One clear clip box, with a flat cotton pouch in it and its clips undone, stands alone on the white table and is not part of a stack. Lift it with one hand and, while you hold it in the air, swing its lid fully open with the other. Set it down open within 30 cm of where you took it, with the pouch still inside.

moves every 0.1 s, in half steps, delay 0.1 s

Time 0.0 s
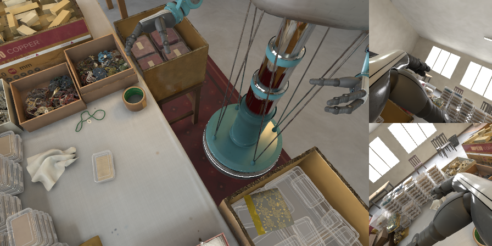C561 R472630378492522403401508510096t515488623i521606624m504606625e522571468 L586628338401511503507541591096t515512623i521394624m504394625e667587397

hold
Rm500498500
Ri498500500m500481499
Ri496500500m500456485
Ri495500500m501445462
Rm502460457
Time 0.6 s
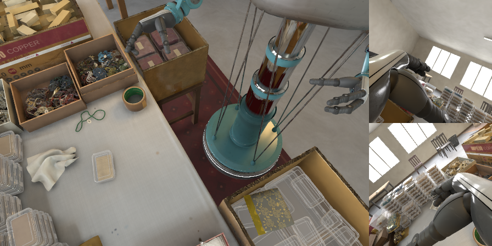C561 R472630378492522403401508510080t515488623i517606624m504561609e522571468 L586628338401511503507541591096t515512623i521394624m504394625e667587397

Ri498500500m502483469
Rm501496487
Rm500499493
hold
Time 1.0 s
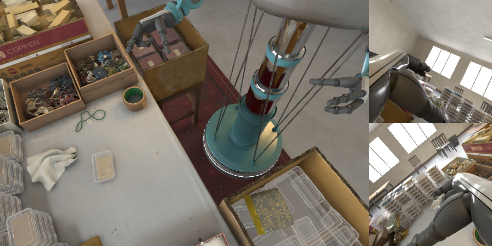C561 R472630378492522403401508510071t515488623i516605624m506544577e522571468 L586628338401511503507541591096t515512623i521394624m504394625e667587397

Rm500500497 Lm500502500
Li498500500m500519499
Li496500500m500544485
Li495500500m501555462
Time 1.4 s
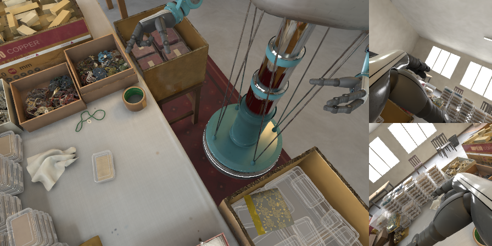C561 R472630378492522403401508510072t515488623i516605624m506544574e522571468 L586628338401511503507541591091t515512623i519395624m504417622e667587397

Lm502540457
Li498500500m502517469
Lm501504487
Lm500501494
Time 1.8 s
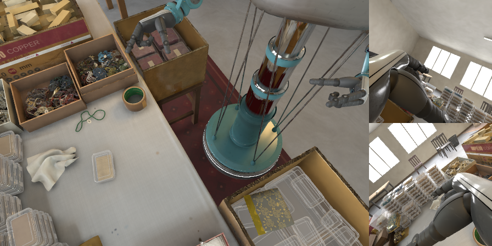C561 R472630378492522403401508510072t515488623i516605624m506544574e522571468 L586628338401511503507541591072t515512623i516395624m506456579e667587397

Li500501500m500500496
R490500491503498501500t500505501i500496501 L486504493501500497500t500494501i500506501
R474500478505496502500 L465510482503502492500t500489501i500509501
R455502464508492503500t500504501i500495501 L440516470507506486500t500492501i500508501m500500499
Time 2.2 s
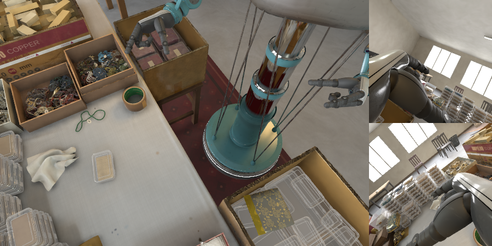C561 R470630376493524403401507509066t515492624i516602625m506544574e521572467 L583629337401513504509539591063t515506624i516401625m506456575e666588396

R444502452512488504500t500503501i500496501 L425522464511508480500t500494500
R435500447517484504500t500509502i500491502m500500499 L417526460513508473500t500494501i500507501m500500499
R432500444519482505500t500503500i500497500m500499500 L415528461514508471500t500499500i500501500
R432502444521482504500t500504501i500496501m500500499 L414528464513508469500
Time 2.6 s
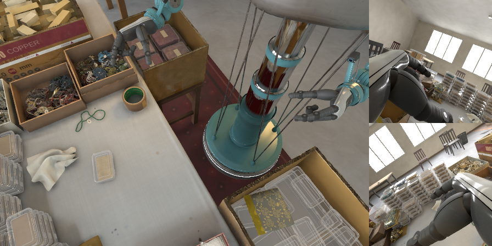C561 R457631365503534406400504499055t515498625i516594626m506544574e511576461 L566635329405529512520529594052t515499625i516408626m506456574e660591385

R431502442522480506500t500511501i500488501m500500497 L413528466515510468500
R431502442522480506500t500499500i499500500m500501500 L413530466515510468500
R431502442522480506500t500505500i500495500m500500499 L414532468515510468500
R431504442519482505500t500494498i500508498m500500502 L413532471516510470500
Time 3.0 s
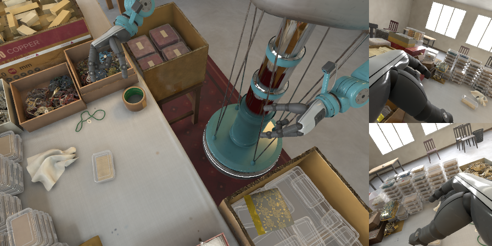C561 R443632353514548414401501484050t515501626i515590627m506544573e497577451 L548643323415547522532513594055t515501624i516406625m506456574e652592366

R431504442517484506500t500500499i500500499m500500501 L411534472514510471500
R435504447515486505500t500495499i500507499 L415536472512510471500
R444504452512490504500 L421536476511508474500
R450504462 L433530480509506479500
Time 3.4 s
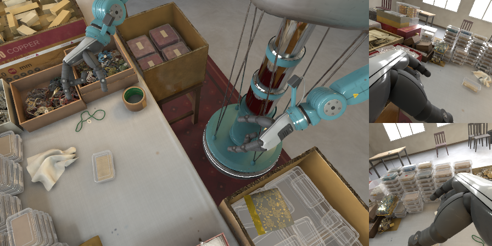C561 R430633341521558421403500474056t515499625i515596626m506544574e476569438 L530651318427560533539497592055t515501624i516406625m506456574e632585346

R460504471i500501500 L446522485505504485500
R472500483 L465514488503502490500
R488500492
hold
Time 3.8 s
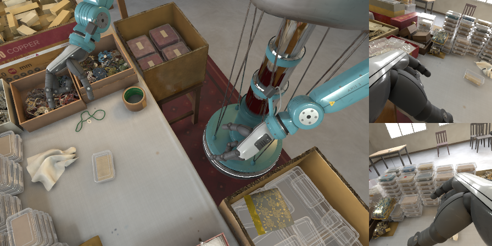C561 R424633337521558422403500474057t515498625i515597626m506544574e469564430 L522654315432564536540491591055t515501624i516406625m506456574e618579343

hold
hold
hold
R500502500 L498500501
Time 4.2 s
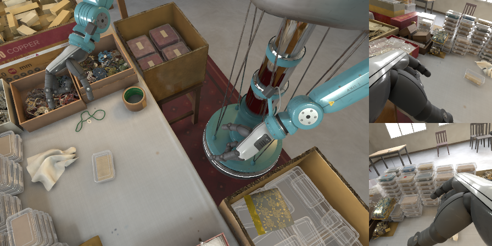C561 R424633337521558422403500474057t515498625i515597626m506544574e469564430 L523654315432564536540491591055t515501624i516406625m506456574e618579343

R500506500 Le509506494
R500510500 L500498500
R500512500e501514502 Le518512486
R498514501e502518504 Le519514484
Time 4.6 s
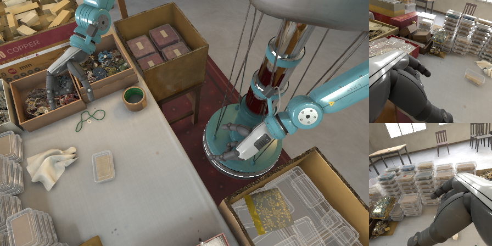C561 R424635337521558422403500474057t515498625i515597626m506544574e469566429 L522654315432564536540491591055t515501624i516406625m506456574e620581342

R500522500e502524504 Le521518478
R500524500e501526502 Le521516478
R500528500e503528501 Le521518476
R500530500e503532501 L500498500e521520476
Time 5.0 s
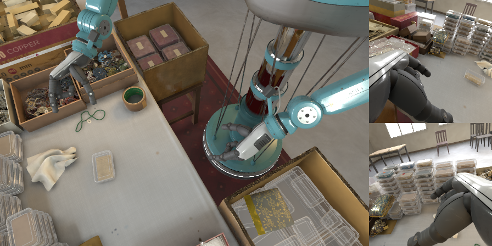C561 R424640337521558422403500474057t515498625i515597626m506544574e469571430 L523654315432564536540491591055t515501624i516406625m506456574e624585337

R500532500e501534502 Le522520474
R500536500e501536502 Le521522472
R500538500e501540502 Le518522471
R500540500e501542502 Le518524471
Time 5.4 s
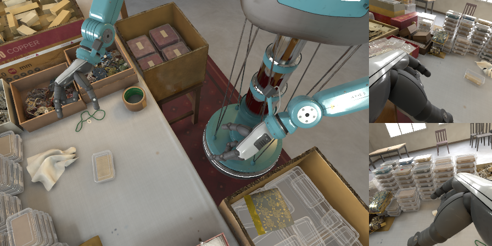C561 R424648337521559422403500474057t515498625i515597626m506544574e469579430 L523654315432564536540491591055t515501624i516406625m506456574e629589331

R500542500e501544502 Le517524472
R500544500e500544500 Le515524472
R500546500e499544498 Le515524472
R500546500e499544498 Le514526475
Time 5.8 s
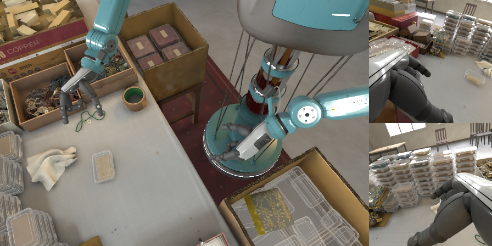C561 R425658337521559422403500474057t515498625i515597626m506544574e469588430 L523654315432564536540491591055t515501624i516406625m506456574e632595326

R500546500e499544498 Le512524476
R500548500e500544496 Le510524477
R500548500e500544496 Le510524477
R500548500e498542496 Le508524477
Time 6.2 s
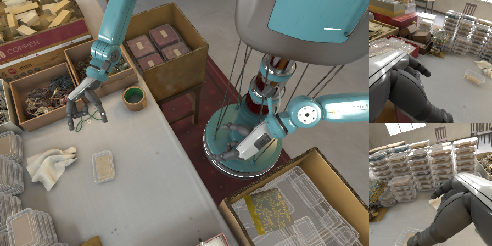C561 R425667337521559422403500474057t515498625i515597626m506544574e469597429 L523654315432564536540491591055t515501624i516406625m506456574e634600321

R500544500e499542498 Le506524478
R498542501e500542500 Le506524478
R500544500502500499500e500542500 Le506524478
R500542500e500542500 Le504524479
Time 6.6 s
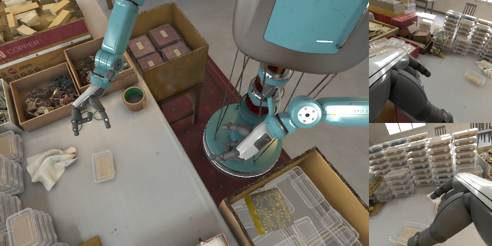C561 R425677337521559422403500474057t515498625i515597626m506544574e469606429 L523654315432564536540491591055t515501624i516406625m506456574e636605316

R500540500e500542500 Le504524479
R500540500e501542502 Le502524480
R500538500e501542502 Le502524480
R500536500e502540504 Le502524480
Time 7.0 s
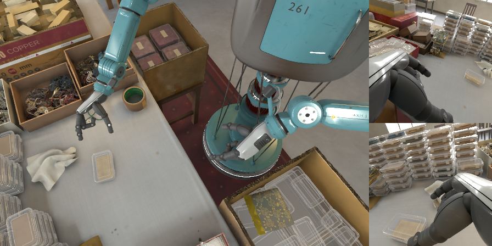C561 R425685337521559422403500474057t515498625i515597626m506544574e469615429 L523654315432564536540491591055t515501624i516406625m506456574e637610312

R500532500e502540506 Le501524480
R500530500e502538506 Le501524480
R500528500e502532504 L500502500e500520483
R499524498e500526500 Le499514487
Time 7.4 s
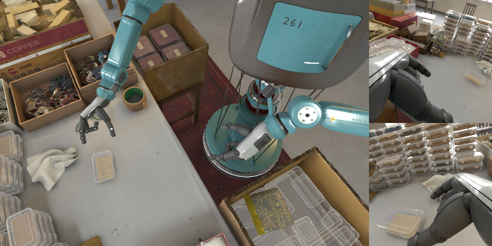C561 R425692337521559422403500474057t515498625i515597626m506544574e470623430 L523654315432564536540491591055t515501624i516406625m506456574e637615308

R500520500e499520498 Le498512490
R500518500e500516500 Le499510492
R500514500e500514500
R500510500e500510500 L500502500
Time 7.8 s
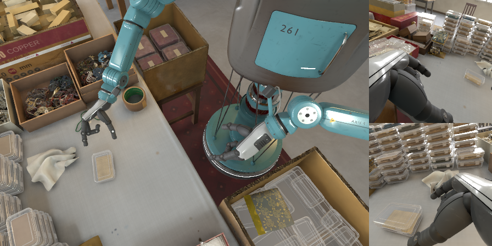C561 R424695337521559422403500474057t515498625i515597626m506544574e470627430 L523654315432564536540491591055t515501624i516406625m506456574e637617306

R501506502e500506500
Re500502500
hold
hold
R500504496
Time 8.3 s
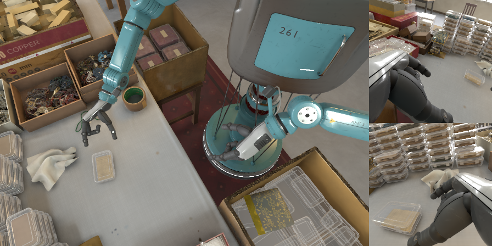C561 R425696337521559422403500474057t515498625i515597626m506544574e470627430 L523654315432564536540491591055t515501624i516406625m506456574e636618306

R500520483498498501500
R499536470t500502500i500498500
R496540465t500503500i500497500
R503538466t500509501i500491501m500500498
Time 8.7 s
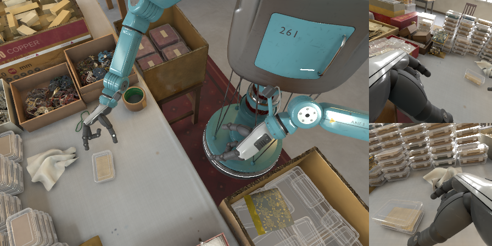C561 R424701333522558422404500473055t515499625i515595626m506544574e468629421 L523654315432564536540491591055t515501624i516406625m506456574e636618306

R504530472t500502500i500497500m500500501
R506522478t500506500i500494500m500499500
R503512486t500498499i500502499m500500501
Rt500504500i500496500
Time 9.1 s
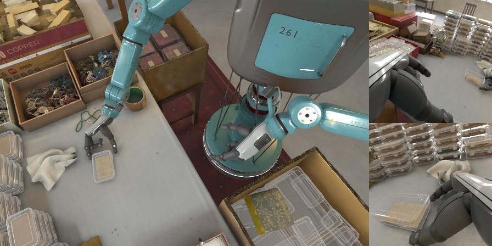C561 R425706327522558422404500473046t516505625i515588626m506543574e469632414 L523654315432564536540491591055t515501624i516406625m506456574e636618306

Rt499497499i500504499
Rt499501500i500499500
Rt499503500i500496500
Rt498505500
hold
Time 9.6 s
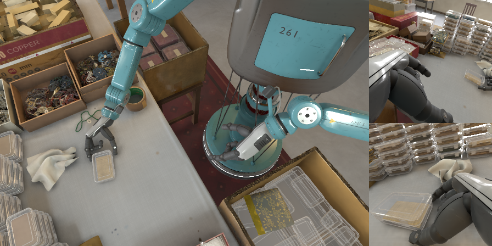C561 R425706327522558422404500473044t517506625i516587626m506544574e469632414 L523654315432564536540491591055t515501624i516406625m506456574e637618306

Ri499496500
Rt498500500i499499500
Rt499511500i500489500m500500499
Rt500522498i501478498m500500497
Rt501530495i502471495
Rt501529496m500500497
Rt501530495i502470494m500500497
Rm500500497
Rm500500497
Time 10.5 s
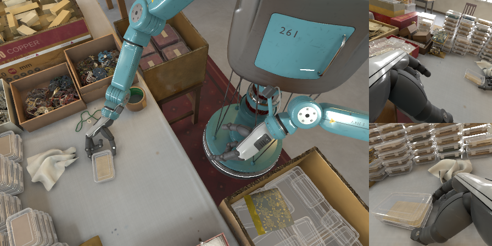C561 R425706327522558422404500473039t516509625i515584626m506544568e469632414 L523654315432564536540491591055t515501624i516406625m506456574e637618306

hold
R501492502m500500497 L497500499
R503472501 L495502498
R506446500500494500500m500500497 L491504499
R517426500500484500500 L490504497
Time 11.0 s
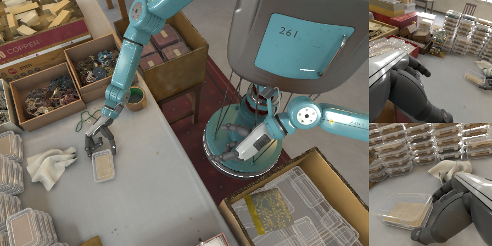C561 R426703327522559422404500473039t516509625i515584625m506544565e469631420 L522654315432564536540491591055t515501624i516406625m506456574e636618306

R531418496497474499500 L490504496
R545420495497466499500m500501499 L487506495
R557430496497462499500 L485506495
R564440498498460496500 L485506495
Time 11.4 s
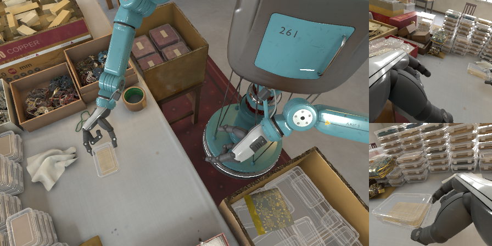C561 R433686327537558427411499455039t516509625i515584625m506545563e459614425 L519655314432564536540491591055t515501624i516406625m506456574e633618306

R566448497498460496500 L485506495
R566456497498460496500 L485506495
R570464497497460497500 L485506495
R575468498497460497500 L487506495
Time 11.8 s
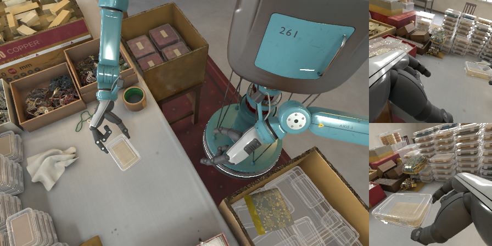C561 R448676326556557440427500432040t516509625i515584625m506545563e453601422 L516657313432564536540491591055t515501624i516406625m506456574e630619307

R581474497498462496500 L487506495
R585478496498462496500 L487506495
R587482495498464496500 L488506496
R582486495499470498500 L490506497
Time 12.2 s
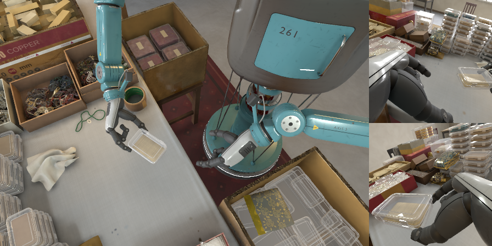C561 R466671326572555457448500414040t516509625i515584625m506545563e452599420 L513658312432564536540491591055t515501624i516406625m506456574e628619308

R571492495499478498500 L492504497
R555496497 L492504497
R536498498499496498500
R517500500 L497500499
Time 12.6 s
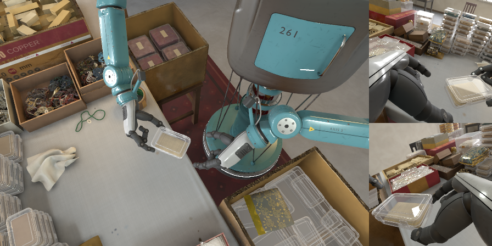C561 R480669325577554466460500408040t516509625i515584625m506545563e452600419 L512659311432564536540491591055t515501624i516406625m506456574e626619308

R504500500
Rt500530495
hold
L496502502
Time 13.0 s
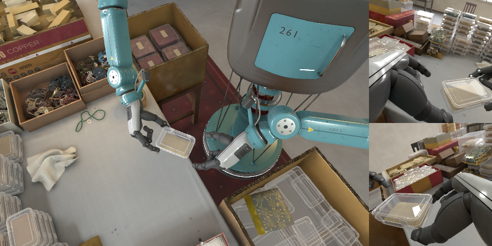C561 R481669325577553466460500408040t515509625i515584625m506545563e452600419 L511659311432564536540491591055t515501624i516406625m506456574e626619308

L482512509
L467524515501500497500i500501500e464504512
L462524518t500495501i500505501
L466518516499500498500t500498500i500502500
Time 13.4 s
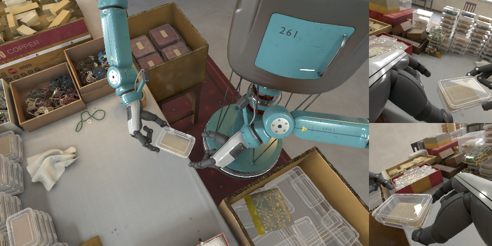C561 R481669325577553466460500408040t514509625i515584625m506545563e452600419 L507662313433565536540490591055t515501624i516407625m506456574e620620310

L476514514t500497500i500503500
L482508509t500490500i500510500m500500498
L489502505t500501500i499500500m500500501
Lt500501500m500500501
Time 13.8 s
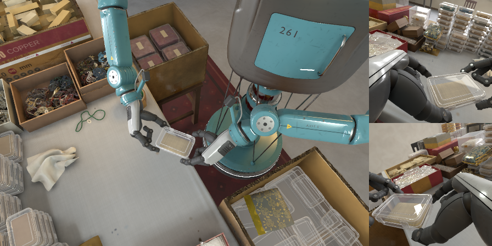C561 R481669325577554466460500408040t514509625i515584625m506545563e452600419 L502664316433565536540491591045t515495625i515414626m506456573e615622313

hold
Lt500499500i500501500
Lt500493500i500503500
Lt500497500
Lt500502500i500503500
Rt503530495 Li500503500
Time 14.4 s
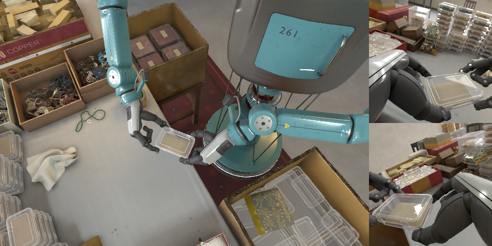C561 R481669325577553466460500408040t514509625i514584625m506545563e452600419 L502664316433565536540491591045t515494625i515412626m506456574e615622313

Li500503500
Lt500502500i500503500
Lt500497500i500503500
Lt500485500i501514499m500500497
Lt501473498i502524496
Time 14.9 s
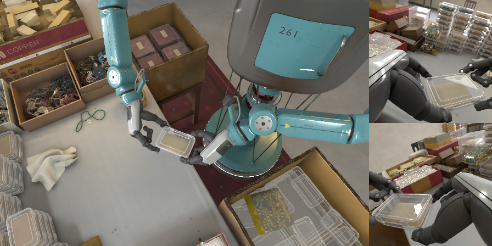C561 R481669325578553466460500408040t515509625i515584625m506545563e452600419 L502664316433565536540491591044t515495625i515416626m506456574e615622313

Lt502472497i503527495m500500497
L500498500509500496500t504470496i503529494m500500497
L499496498519500492500t503472496i502527495m500500497
L498492496526500489500t503475497i501525496m500500497
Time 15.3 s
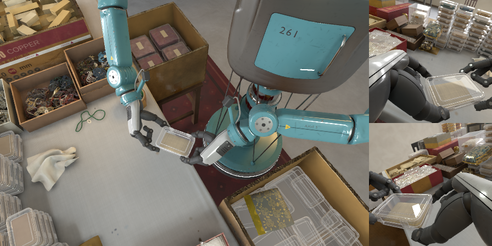C561 R481669326578553467460500408040t516509625i514584625m506545563e452600419 L502664316435564540540484590041t513492625i516418625m506456569e615620312

L498492496529500486500t505477497i501523496m500500497
L497492497529500486500t506480498i501522497m500500497e481458484
L495492493527500487500t504485499i501516498
L495492489523498488500t499494500i500505500m500500501
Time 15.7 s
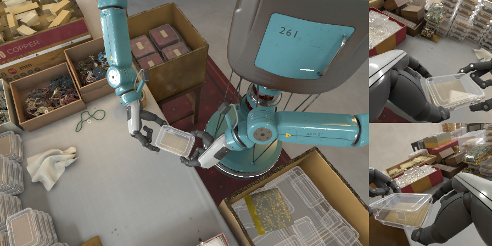C561 R481669325578554467460500408040t515509625i514584625m506545563e452600419 L501662315441561553538463585042t515493624i516418626m506456566e611612309

L495490487519498492500t498499500i500499500m500500502
L493486483511500495500t498500500i500499500
L492482480t499500500i500499500
L488476477493500503500t500501500i500498500
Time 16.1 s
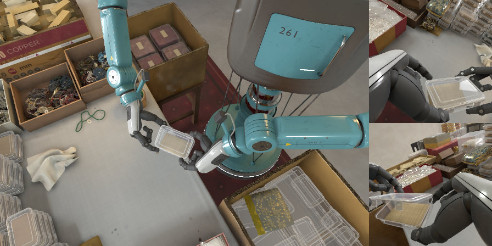C561 R481669325577553466460500408040t516509625i514584625m506545563e452600419 L500659312443558558536454581045t512496624i516416626m506456568e609609308

L488468475481500508500
L485464469474500511500t501499501
L482466462470500512500t502498501i500499500
L479470454469500515500
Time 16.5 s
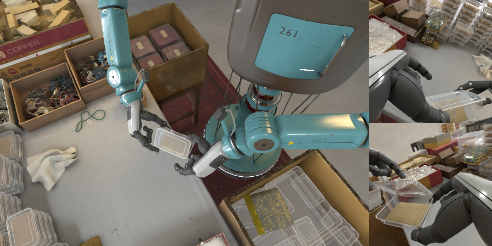C561 R481669325577554466460500408040t516509625i514584625m506545563e452600419 L497652305439563548539471587048t512498624i516414626m506456568e608606307

L478476451469500515500t501497500
L477488453469500515500
L477498455469498515500
L481512458473498513500
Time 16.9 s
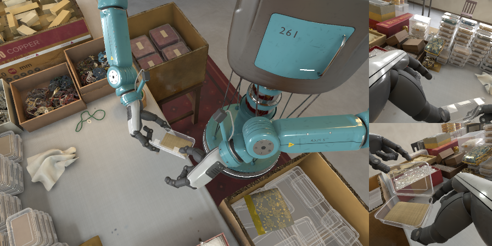C561 R481669325578553466460500408040t516509625i514584625m506545563e452600419 L492649295432565534541495591045t513495624i516414626m506456568e606607309

L482524466478500509500t499501500
L484536476483500507500
Rt500530495 L490542485489500505500t501499500i500498500m500500503
L494542491m500500505
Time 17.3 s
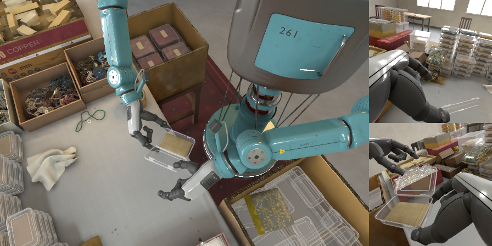C561 R481669325577553466460500408040t516509625i514584625m506545563e452600419 L489656289429565526541509591046t513496624i515414626m506456568e602613314

L498538496t502499500m500500505
L501530497498498501500
L500522500t501500500m500500502
L500512500
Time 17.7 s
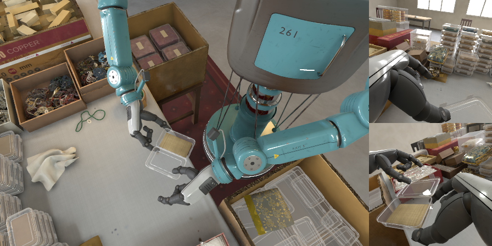C561 R481669325577554466460500408040t514509625i514584625m506545563e452600419 L488662288428565525541510591046t515495624i515412626m506456573e600616317

L504506498
L509490496
L517476495e526488474
L532466489
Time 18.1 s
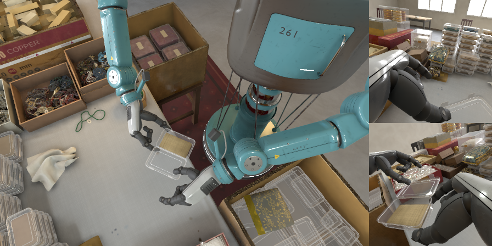C561 R481669325577554466460500408040t514509625i514584625m506545563e452600419 L490661288428565525540510591046t515495624i515412626m506456574e603616315

L547468483
L551470481
L543474484
L527482491
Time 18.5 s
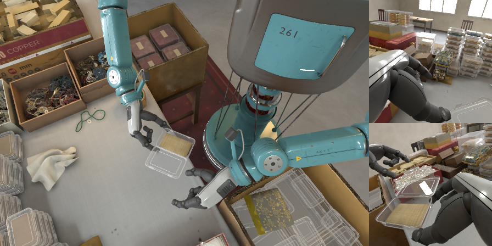C561 R481669325577553466460500408040t514509625i515584625m506545563e452600419 L500654284428565524540510591046t515495624i515412626m506456574e614613308

hold
hold
hold
R483510494501504502500t503530495 L516496508
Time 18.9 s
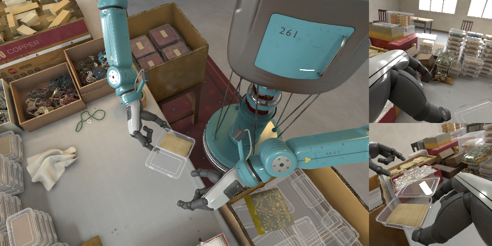C561 R481669325577553466460500408040t514509625i515584625m506545563e452600419 L501654284428565525540510591046t515495624i515412626m506456574e616613307

R464524486501510502500 L534492519
R461548484503518501500 L553486528
R464568486503522501500 L564484534e573508488
R472578490503524503500 L572482538
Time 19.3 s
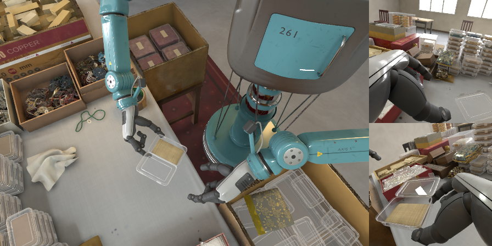C561 R473678322573555459450501413040t515509625i515584625m506545563e454607417 L511651289428565524540510591046t515495624i515412626m506456574e628615305

R480578493503526503500 L572482540
R488574496503524503500 L564482536
R491568499503520503500 L555486529
R496560500503514501500 L542490524
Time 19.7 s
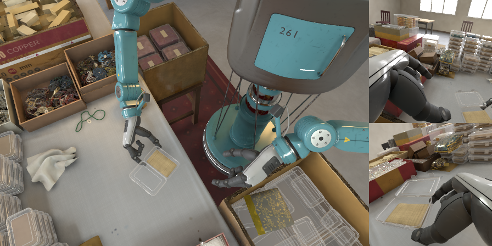C561 R470694321565557449437502422040t515509625i515584625m506545563e460620417 L525647296428565524540510591046t515495624i515412626m506456574e642617305

R497552499503510501500 L531492518
R499544498 L517496510
R499536498
R499528498
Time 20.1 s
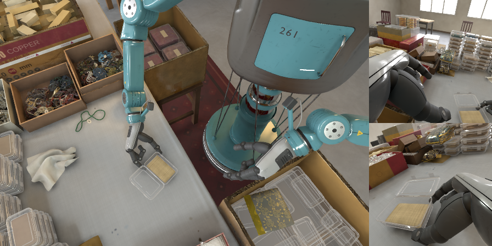C561 R469704321562558447434503425040t515509625i515584625m506545563e465627414 L529646299428565524540510591046t515495624i515412626m506456574e646617306

R500520500
R500512500
hold
hold
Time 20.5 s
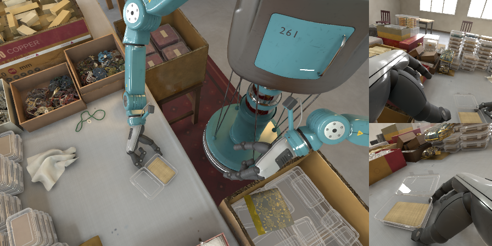C561 R469706320562557447434502425040t515509625i515583625m506545563e466629413 L529646299428565525540510591046t515495624i515412626m506456574e646617306

Rt502523497i502478497
Rt500508500i500493500
Rt500499500i500501500
Rt500499500i499502500
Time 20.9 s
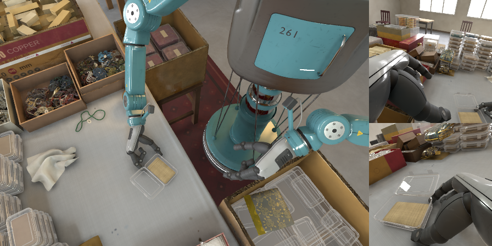C561 R469706320562558447434502425042t515507625i516584625m506545563e466629413 L529646299428565525540510591046t515495624i515412626m506456574e646617306

Rt500499500i499502500
Rt500499500i499503500
Rt500498500i499504500
Rt500498500i499505500
R499502503t500497500i499507500m500500501
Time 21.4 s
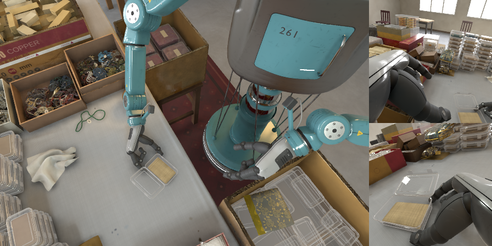C561 R469706320562558447434502425046t515504625i516586626m506545563e466629413 L529646299428565525540510591046t515495624i515412626m506456574e646617306

R490498508t500497500i499510499m500499505
R483494516i499509499m500498507
R476484521m500499507
R472476527i500499500m500500506
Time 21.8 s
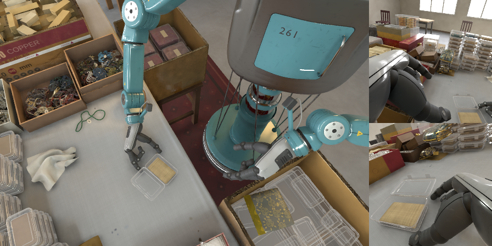C561 R466705323562558447434503425053t515501625i515596625m506543570e464626415 L529646299428565525540510591046t515495624i515412626m506456574e646617306

R468464528i500497501
R466454529
R466444529i500498500m500500501
R468438528
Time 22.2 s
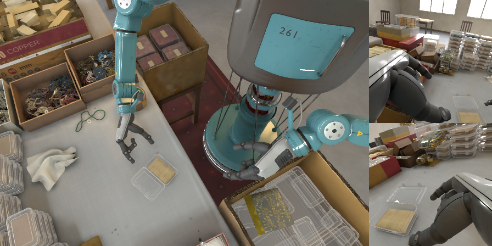C561 R459696329562558447434503425051t515501625i515593626m506543574e459617420 L529646299428565525540510591046t515495624i515412626m506456574e646617306

R475440523
R483450516
R492470507
hold
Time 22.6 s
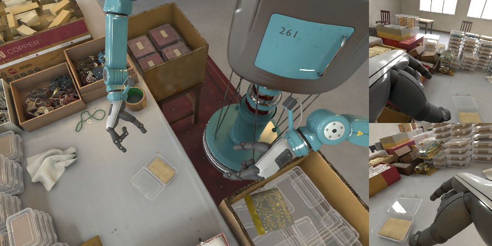C561 R455685333562558447434503425051t515501625i515592625m506543574e455607424 L529646299428565525540510591046t515495624i515412626m506456574e646617306

hold
hold
hold
hold
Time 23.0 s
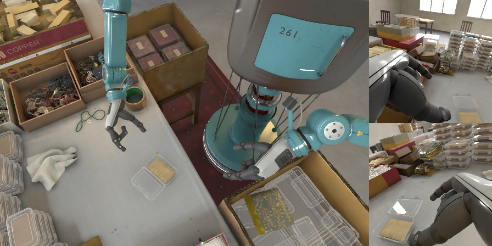C561 R455685333562558447434503425051t515501625i515592625m506543574e455607424 L529646299428565525540510591046t515495624i515412626m506456574e646617306

hold
hold
hold
hold
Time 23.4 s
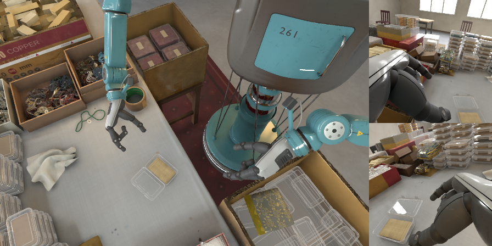C561 R455685333562558447434503425051t515501625i515592625m506543574e455607424 L529646299428565525540510591046t515495624i515412626m506456574e646617306

done
